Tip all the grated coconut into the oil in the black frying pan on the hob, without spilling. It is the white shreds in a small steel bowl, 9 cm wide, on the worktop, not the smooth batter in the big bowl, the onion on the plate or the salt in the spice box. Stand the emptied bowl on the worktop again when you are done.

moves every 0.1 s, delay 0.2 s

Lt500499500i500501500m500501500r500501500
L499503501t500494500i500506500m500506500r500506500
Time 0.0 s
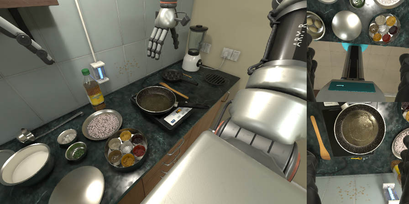C541 R518548386500600500428500430126t500425645i523574647m500574647r477574647e585496338 L429529306500600500572500570126t500576645i523426647m500426647r477426647e405487228

L497507502501499501500t500488500i500512500m500512500r500512500
L495513504502498502500t500489500i500511500m500511500r500511500
L493519506503497503500t500496501i500501500m500501500r500501500
L490526508504496504500t500486503i500505502m500505502r500505502
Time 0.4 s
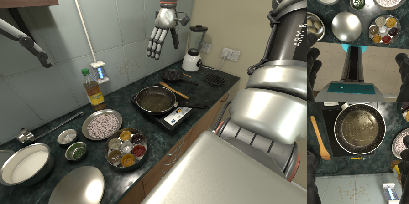C541 R517548386500600500428500430126t500425645i523574647m500574647r477574647e585496338 L428532307499600501571500570114t500567645i523435647m500435647r477435647e404488228

L487533510505495506500t500500499i500502500m500502500r500502500
L484540512506494507500t500500498
L483545514507494508500t500503499i500498499m500498499r500498499e496506503
L483547514507493508500t500486501i500506501m500506501r500506501e499505506
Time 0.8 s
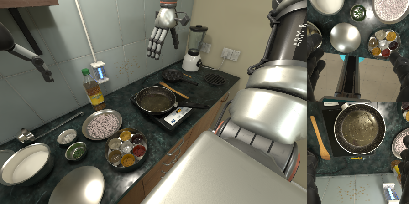C541 R517548386500600500428500430126t500425645i523574647m500574647r477574647e585496338 L424542310493600506567500574102t500560647i523439648m500439648r477439648e401490228

L483546514507493508500t500500499i500500499m500500499r500500499
L483547515506493509500t500493500i500504500m500504500r500504500
L482548515506493509500t500506499i500497499m500497499r500497499
L482547515506493509500
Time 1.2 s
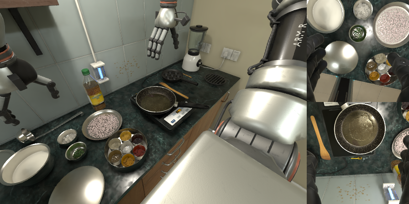C541 R517548386500600500428500430126t500425645i523574647m500574647r477574647e585496338 L415566318478596515558500582098t500557646i523442647m500442647r477442647e400493231

L482547515506493509500t500505499
L483547515506493509500i500499500m500499500r500499500e502522524
L483548515505493510500e497532526
L483546515505494510500e499532525
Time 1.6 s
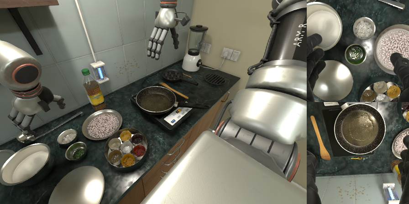C541 R517548386500600500428500430126t500425645i523574647m500574647r477574647e585496338 L407587324463591520548501588104t500561645i523440647m500440647r477440647e402499240

L484541514505494509500e500532522
L487534511504495507500e500530518
L490528509503496506500e499527514
L493521506502497505500e500521511
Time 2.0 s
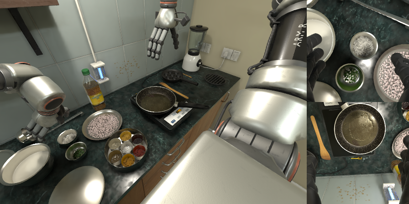C541 R517548386500600500428500430126t500425645i523574647m500574647r477574647e586496338 L400604330451585521541501591104t500562645i523439647m500439647r477439647e401514251

L495514504502498504500
L497507503
hold
L500500500
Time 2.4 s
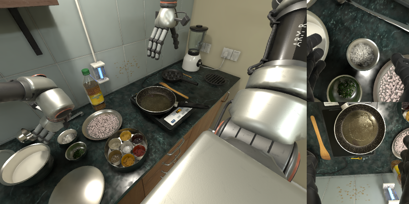C541 R517548386500600500428500430126t500425645i523574647m500574647r477574647e585496338 L396614333444580522536500593105t500562645i523439647m500439647r477439647e401523256

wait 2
L500502501
L500506502
L499511504
L498516507e499517506
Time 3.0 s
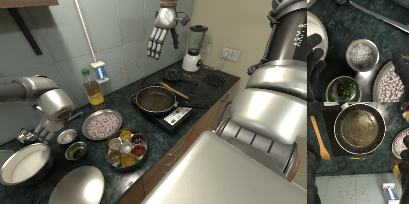C541 R517548386500600500428500430126t500425645i523574647m500574647r477574647e585496338 L396615334444580522536500593105t500562645i523439647m500439647r477439647e401524256

L498521508e496526507
L498526508e497528507
L498527507e502523508
L499526505e502522507
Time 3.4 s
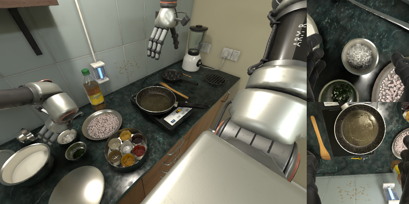C541 R517548386500600500428500430126t500425645i523574647m500574647r477574647e585496338 L395622336444580522536500593105t500562645i523439647m500439647r477439647e400531259

L500524502e498524504
L500522500e497522502
L499519500
L500515500
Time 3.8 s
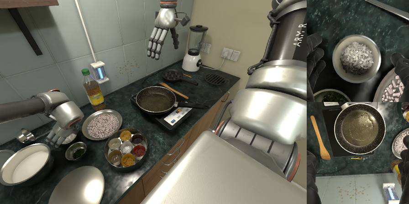C541 R517548386500600500428500430126t500425645i523574647m500574647r477574647e585496338 L395632338444580521536500593105t500562645i523439647m500439647r477439647e400542261

L501510500
L501506500
L500503500
hold
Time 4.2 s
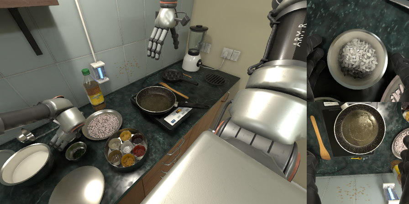C541 R518548386500600500428500430126t500425645i523574647m500574647r477574647e585496338 L395640338444580522536500593105t500562645i523439647m500439647r477439647e401547262

hold
Lt500499500
Lt500493500i500506500m500506500r500506500
Lt500488500i500511500m500511500r500511500
Li500511500m500511500r500511500
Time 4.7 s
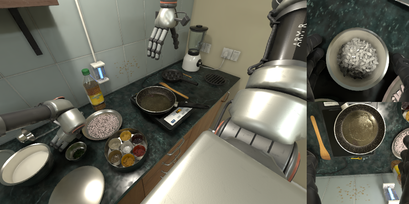C541 R517548386500600500428500430126t500425645i523574647m500574647r477574647e585496338 L395641338444580522536500593104t500562645i523439647m500439647r477439647e401548262

Lt500493500i500511500m500511500r500511500
Lt500495500i500512500m500512500r500512500
Lt500495500i500512500m500512500r500512500
Lt500504500i500499500m500499500r500499500
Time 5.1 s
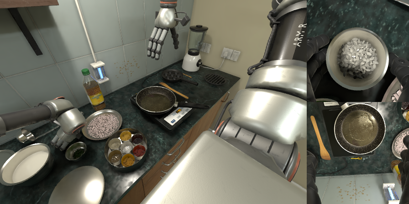C541 R517548386500600500428500430126t500425645i523574647m500574647r477574647e585496338 L395641338444580522536500593082t500551645i523451647m500451647r477451647e401548262

Lt500499501i500499500m500499500r500497500
Lt500493501i500500499m500501500r500499500
Lt500491501i500502500m500504500r500502500
L500498500t500488500i500507500m500509500r500507500
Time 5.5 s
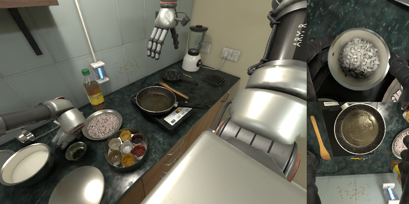C541 R517548386500600500428500430126t500425645i523574647m500574647r477574647e585496338 L395641338444580522536500593081t500554645i523455647m500455647r477458647e401548262

L500496500t500490499i500508500m500510499
L500489500
L500481500
L501472499500499500500t500490500
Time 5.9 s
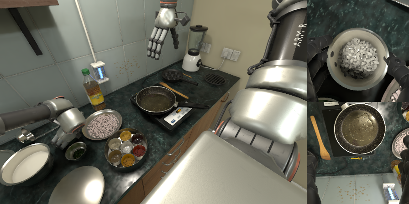C541 R517548386500600500428500430126t500425645i523574647m500574647r477574647e585496338 L395640338444580522536500593077t500550646i523456647m500455647r477459647e401547262

L501464498
L504461495500497500500
L510462491500494500500
L516465485499491500500
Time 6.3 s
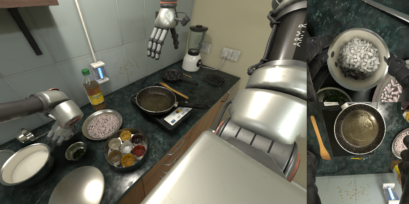C541 R517548386500600500428500430126t500425645i523574647m500574647r477574647e585496338 L395628338444580522536500593077t500550645i523456647m500456647r477460647e399539260

L522468478499487500500
L525473476500486500500
L524478477500486500500
L518484482499489500500
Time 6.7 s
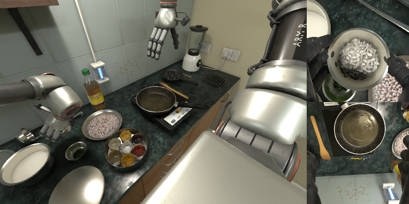C541 R517548386500600500428500430126t500425645i523574647m500574647r477574647e585496338 L402612331442580514523500597077t500550645i523456647m500456647r477460647e401528258

L512489488499492500500
L507495494499495500500
L502499498
hold
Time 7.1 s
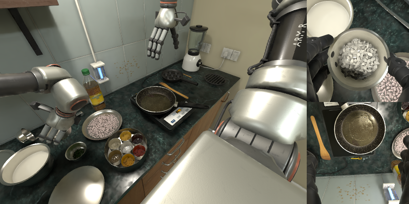C541 R517548386500600500428500430126t500425645i523574647m500574647r477574647e585496338 L409605324440580505508499600077t500550645i523456647m500456647r477460647e403523258

hold
hold
hold
hold
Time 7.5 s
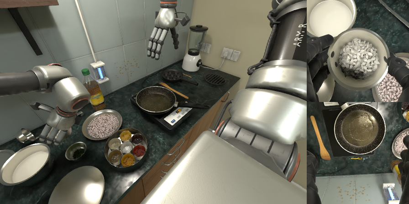C541 R517548386500600500428500430126t500425645i523574647m500574647r477574647e585496338 L410604322440580503505500600077t500550645i523456647m500456647r477460647e404523258

B500498500
B500491500
B500482500
B500472500
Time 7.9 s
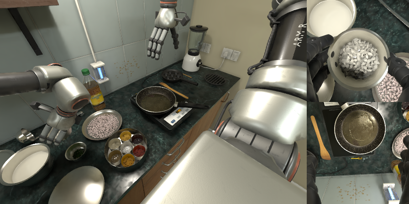C541 R518548386500600500428500430126t500425645i523574647m500574647r477574647e585496338 L410604322440580503505500600077t500550645i523456647m500456647r477460647e404523258

B500464500
B499457500
B499451499
B500445499
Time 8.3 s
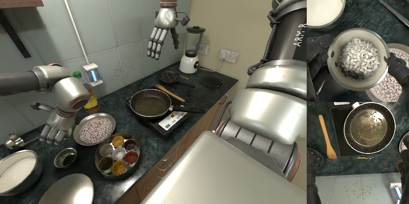C541 R518548386500600500428500430126t500425645i523574647m500574647r477574647e584496337 L410604322440580503505500600077t500550645i523456647m500456647r477460647e402523256

B500440500
B500436500
B499434500
B499433500
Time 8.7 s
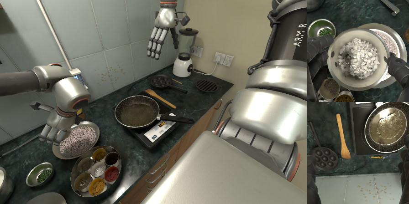C541 R518548386500600500428500430126t500425645i523574647m500574647r477574647e583496336 L410604323440580503505500600077t500550645i523456647m500456647r477460647e401523256

L501499499 B500433499
B500434499
B500436500
B499440500
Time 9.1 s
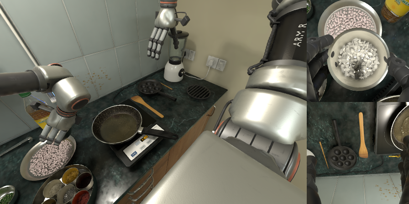C541 R517548386500600500428500430126t500425645i523574647m500574647r477574647e582496336 L410604322440580503505500600077t500550645i523456647m500456647r477460647e401523255

B499445500
B500450500
B500457499
B500464499
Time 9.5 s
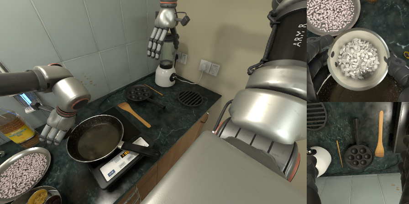C541 R517548386500600500428500430126t500425645i523574647m500574647r477574647e583496336 L410604322440580503505500600077t500550645i523456647m500456647r477460647e401523255

B500472500
B500481500
B500490500
hold
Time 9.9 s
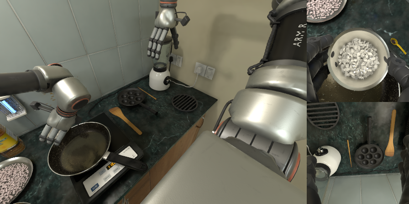C541 R517549386500600500428500430126t500425645i523574647m500574647r477574647e585496338 L410604322440580503505500600077t500550645i523456647m500456647r477460647e403523257

hold
hold
hold
hold
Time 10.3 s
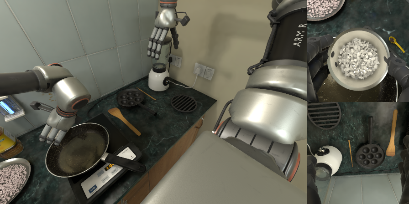C541 R518548386500600500428500430126t500425645i523574647m500574647r477574647e586496339 L410604322440580503505500600077t500550645i523456647m500456647r477460647e404523258

L503497500500499499500
L505494498500498497500
L508492496500497494500
L512492496500497490500
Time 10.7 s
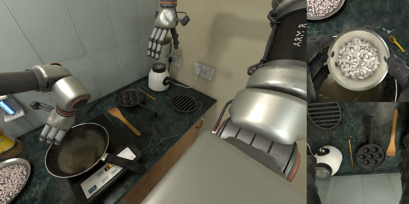C541 R517548386500600500428500430126t500425645i523574647m500574647r477574647e585496338 L411603322441581502504500600077t500550645i523456647m500456647r477460647e403523257

L518493498500496486500
L522495499500495484500
L523497499500495482500
L523498498501496481500
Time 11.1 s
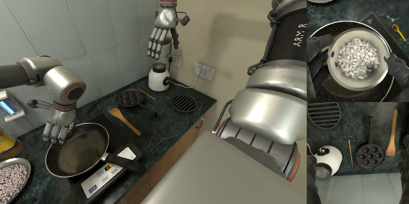C541 R517548386500600500428500430126t500425645i523574647m500574647r477574647e585496338 L418600321456590500498500600077t500550645i523456647m500456647r477460647e401523256

L523499498501496482500
L523501498501496482500
L523503499502496481500
L523505499502495481500
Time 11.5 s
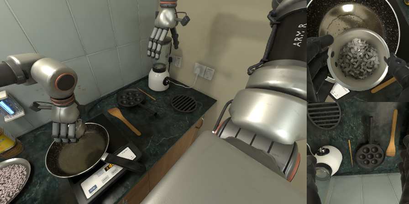C541 R518548386500600500428500430126t500425645i523574647m500574647r477574647e586496338 L429600320482598498491500600077t500550645i523456647m500456647r477460647e395527253

L519507499502495482500
L514508499503496482500
L508506500504496481500
L503505500504495481500
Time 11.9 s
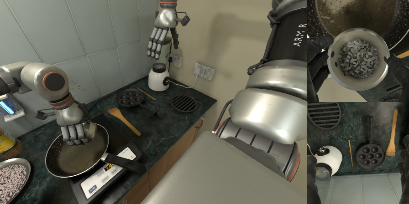C541 R517548386500600500428500430126t500425645i523574647m500574647r477574647e585496338 L439602320509600501484500599077t500550645i523456647m500456647r477460647e389536250

L499505501504495482500
L497504502504495482500
L496504501504495482500
L496504501504496483500
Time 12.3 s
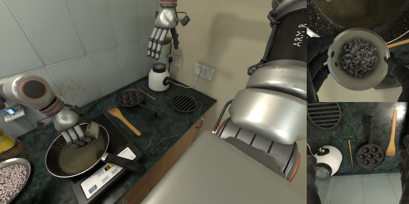C541 R518548386500600500428500430126t500425645i523574647m500574647r477574647e586496338 L441604320536593509477500597077t500550645i523456647m500456647r477460647e381548243

L496503500505496485500
L495502500505496486500
L494502500504496486500
L494501500504496486500
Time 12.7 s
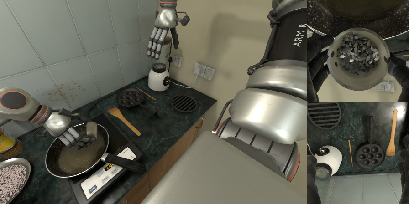C541 R518548386500600500428500430126t500425645i523574647m500574647r477574647e586496338 L440605321557580518471500596077t500550645i523456647m500456647r477460647e375560235

L495501499505496486500
L495501499505496487500
L494500499505496487500
L493499499506497487500
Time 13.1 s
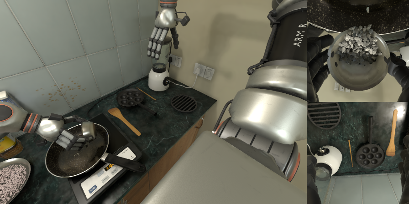C541 R517548386500600500428500430126t500425645i523574647m500574647r477574647e585496338 L437605321571565526465500594077t500550645i523456647m500456647r477460647e372572227

L494499498506497487500
L494498498506496487500
L494497498506496487500
L494495498506496487500
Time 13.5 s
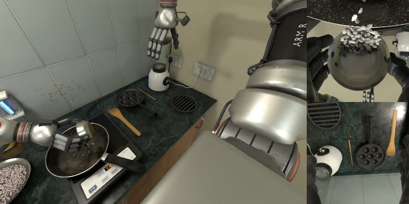C541 R517548386500600500428500430126t500425645i523574647m500574647r477574647e585496338 L435605321580550534461500592077t500550645i523456647m500456647r477460647e371583220

L495492498506496487500
L495490498506497488500
L495490498506497489500
L496491499505497490500
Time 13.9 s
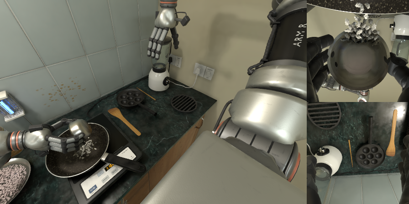C541 R517548386500600500428500430126t500425645i523574647m500574647r477574647e585496338 L432601320586528543455500589077t500550645i523456647m500456647r477460647e373593213

L498494499504498493500
L499496499503499496500
L499498500501499498500
hold
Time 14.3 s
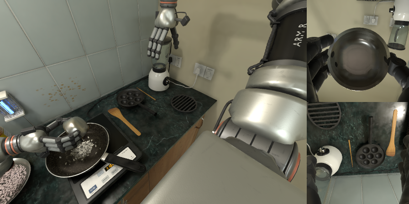C541 R517548386500600500428500430126t500425645i523574647m500574647r477574647e585496338 L431598319587514548452500588077t500550645i523456647m500456647r477460647e375600209

hold
hold
hold
hold
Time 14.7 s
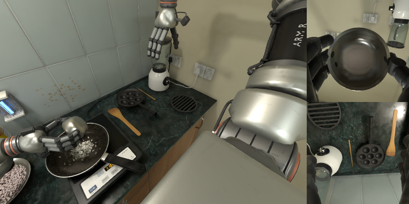C541 R517548386500600500428500430126t500425645i523574647m500574647r477574647e585496338 L430597319586513549451500587077t500550645i523456647m500456647r477460647e376601208

hold
hold
L500500499
L496499498499501501500
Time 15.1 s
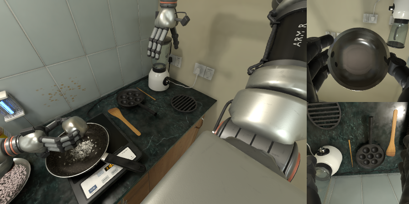C541 R517548386500600500428500430126t500425645i523574647m500574647r477574647e585496338 L430597319586513549451500587077t500550645i523456647m500456647r477460647e376601208

L491498496498502503500
L485496493497503507500
L479495489495505510500
L473493487494506513500e484464500
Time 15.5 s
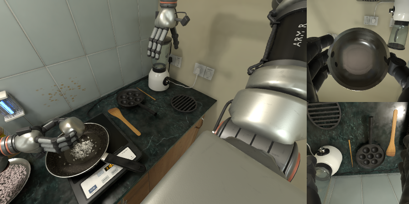C541 R517548386500600500428500430126t500425645i523574647m500574647r477574647e585496338 L428597318587517547453500588077t500550645i523456647m500456647r477460647e374599208

L469493486493507515500
L468493484493507516500
L468493484493507516500
L468493485494507516500
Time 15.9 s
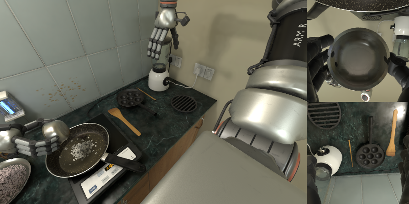C541 R517548386500600500428500430126t500425645i523574647m500574647r477574647e585496338 L415595312585538536461500592077t500550645i523456647m500456647r477460647e368585208

L467495485494507516500
L467498484494508516500
L467501484495508517500
L467504484496507517500
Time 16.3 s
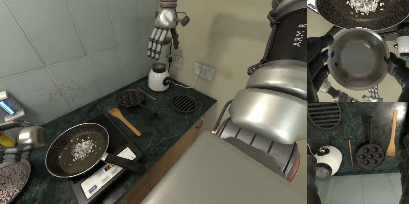C541 R517548386500600500428500430126t500425645i523574647m500574647r477574647e585496338 L400593304576560523471500596077t500550645i523456647m500456647r477460647e365571209

L467505483496507517500
L467506483496507517500
L467506484497508517500
L467506484497508517500
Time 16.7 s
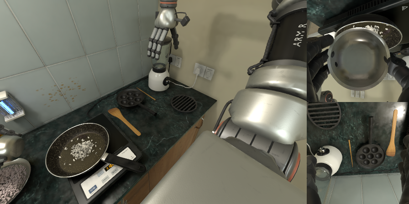C541 R517548386500600500428500430126t500425645i523574647m500574647r477574647e585496338 L385595297560579512481499598077t500550645i523456647m500456647r477460647e363562209

L467505483497507518500
L467506483498507518500
L467506483499507517500
L467507483500507517500
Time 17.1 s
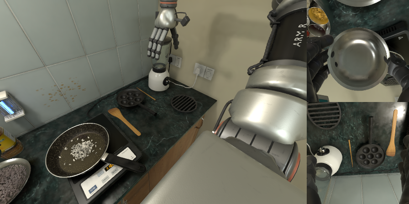C541 R517548386500600500428500430126t500425645i523574647m500574647r477574647e585496338 L371597290542591504491500600077t500550645i523456647m500456647r477460647e363555207

L467506483500507518500
L468506483500507518500e498488484
L468506483500507517500
L467507482501507517500
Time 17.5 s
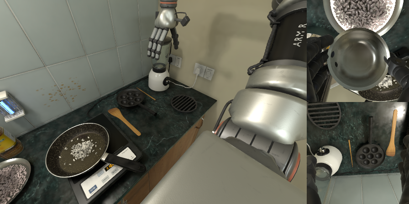C541 R518548386500600500428500430126t500425645i523574647m500574647r477574647e586496338 L354600281514599500503499600077t500550645i523456647m500456647r477460647e362550201

L466507482502507517500
L466507481502507517500
L466507481502507517500
L465508481503506516500
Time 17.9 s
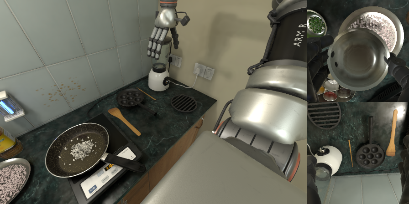C541 R517548386500600500428500430126t500425645i523574647m500574647r477574647e585496338 L338603273488599502514500599077t500550645i523456647m500456647r477460647e361547192

L466508481504506516500
L468511482504507516500
L472514484504506515500
L479521488504505514500
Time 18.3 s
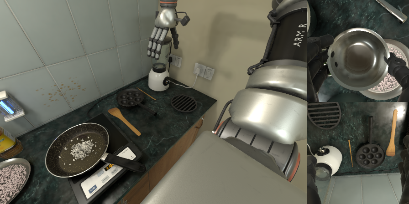C541 R517548386500600500428500430126t500425645i523574647m500574647r477574647e585496338 L322607265464593509525500597077t500550645i523456647m500456647r477460647e361548180

L487527492504505512500
L494532496503504509500e502509490
L499536499503503507500
L501535500502502504500
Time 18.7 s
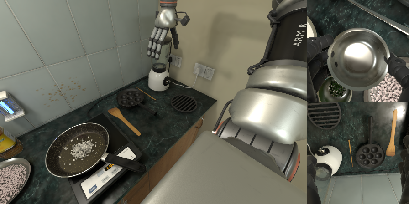C541 R517548386500600500428500430126t500425645i523574647m500574647r477574647e585496338 L313617260448584518533500594077t500550645i523456647m500456647r477460647e361553171

L501533500501501502500
L500529500
L501525500
L501518500
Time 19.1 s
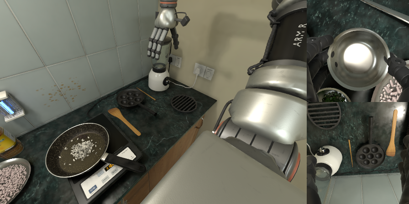C541 R517548386500600500428500430126t500425645i523574647m500574647r477574647e585496338 L313632260444580521535500594077t500550645i523456647m500456647r477460647e361558171

L500512500
L500508499
L501504500
L500502500
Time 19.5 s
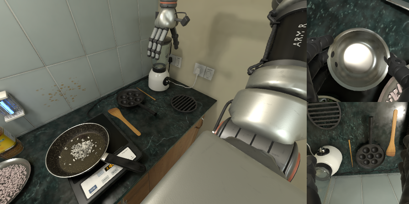C541 R517548386500600500428500430126t500425645i523574647m500574647r477574647e585496338 L313640260444580521535500594077t500550645i523456647m500456647r477460647e361561172

hold
hold
hold
hold
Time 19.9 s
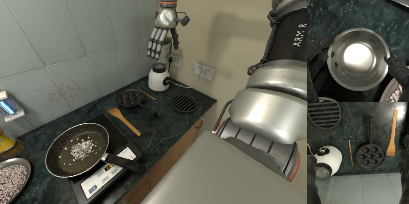C541 R517548386500600500428500430126t500425645i523574647m500574647r477574647e585496338 L313641260444580521535500594077t500550645i523456647m500456647r477460647e361562173

hold
L500499499
hold
hold
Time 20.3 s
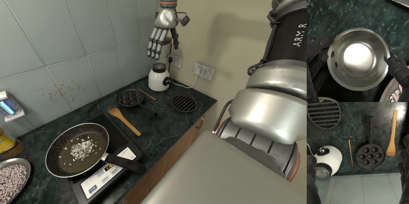C541 R517548386500600500428500430126t500425645i523574647m500574647r477574647e585496338 L313641260444580521535500594077t500550645i523456647m500456647r477460647e361562173

hold
Lt500495500i500503500m500504500r500502499
Lt500501500i500500501m500500501r500501500
Li500499500m500499500r500499500
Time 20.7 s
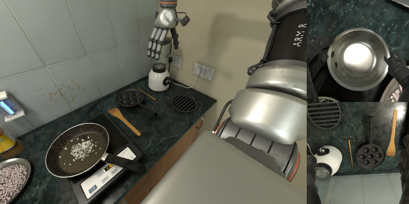C541 R517548386500600500428500430126t500425645i523574647m500574647r477574647e585496338 L313640260444580521535500594077t500550645i523456647m500456647r477460647e361562172

Lt500501500i500499500m500499500r500498500
Lt500502500i500498499m500498499r500497500
Lt500503500i500497500m500497500r500497500
Lt500508500i500491500m500490500r500487500
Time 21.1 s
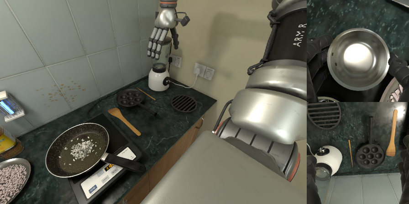C541 R517548386500600500428500430126t500425645i523574647m500574647r477574647e585496338 L313640260444580521535500594081t500552645i523455647m500454647r477458647e361562172

Lt500513500i500486500m500486500r500483500
Lt500509500
Lt500504500
Lm500498500
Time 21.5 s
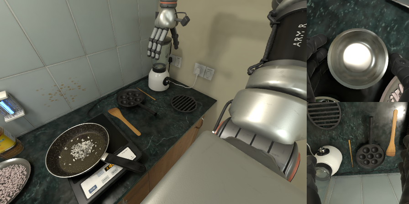C541 R517548386500600500428500430126t500425645i523574647m500574647r477574647e585496338 L313640260444580521535500594101t500561645i523444647m500442647r477444647e361562172

hold
Li500499500r500499500
hold
L500498500
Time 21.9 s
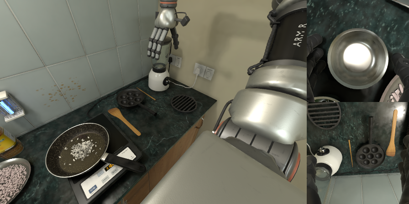C541 R517548386500600500428500430126t500425645i523574647m500574647r477574647e585496338 L313640260444580521535500594106t500562645i523440647m500439647r477440647e361562172

L500493500
L500486500
L500478500
L501471500e500486494
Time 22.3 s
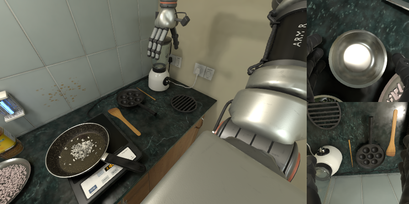C541 R517548386500600500428500430126t500425645i523574647m500574647r477574647e585496338 L313638260444580521535500594106t500563645i523439647m500439647r477439647e361561172

L502465500
L506462498
L511462496500500500500
L514464495
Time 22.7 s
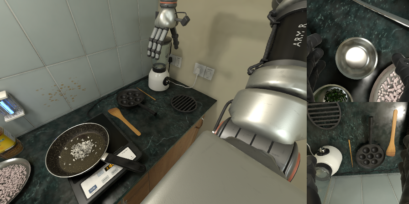C541 R517548386500600500428500430126t500425645i523574647m500574647r477574647e585496338 L314624260444580521535500594106t500563645i523439647m500439647r477439647e362556169

L516469493
L514476495
L509483497
L505491498
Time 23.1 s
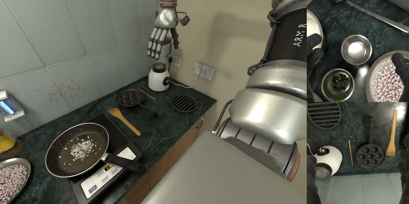C541 R517548386500600500428500430126t500425645i523574647m500574647r477574647e585496338 L321609257444580522535500594106t500563645i523439647m500439647r477439647e363551164

hold
hold
L500500500
hold
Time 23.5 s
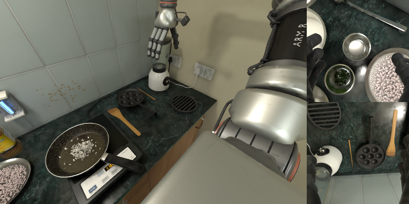C541 R517548386500600500428500430126t500425645i523574647m500574647r477574647e585496338 L323606257444580521535500594106t500563645i523439647m500439647r477439647e363550162

hold
hold
hold
hold
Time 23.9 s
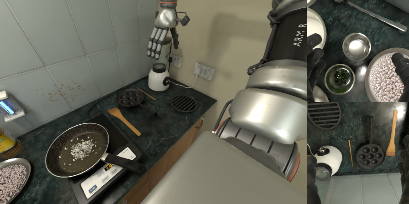C541 R517548386500600500428500430126t500425645i523574647m500574647r477574647e585496338 L323606257444580521535500594106t500563645i523439647m500439647r477439647e363550162

hold
hold
hold
hold
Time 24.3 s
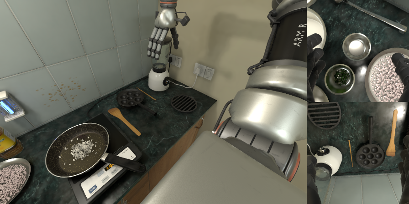C541 R517548386500600500428500430126t500425645i523574647m500574647r477574647e585496338 L323606257444580521535500594106t500563645i523439647m500439647r477439647e363550162

hold
hold
hold
hold
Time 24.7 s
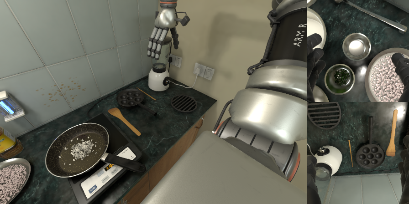C541 R517548386500600500428500430126t500425645i523574647m500574647r477574647e585496338 L323606257444580521535500594106t500563645i523439647m500439647r477439647e363550162

hold
hold
hold
hold
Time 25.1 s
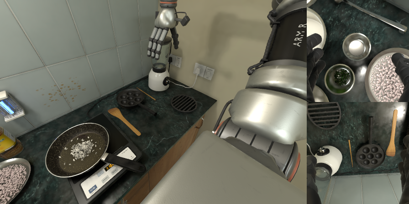C541 R517548386500600500428500430126t500425645i523574647m500574647r477574647e585496338 L323606257444580521535500594106t500563645i523439647m500439647r477439647e363550162

done
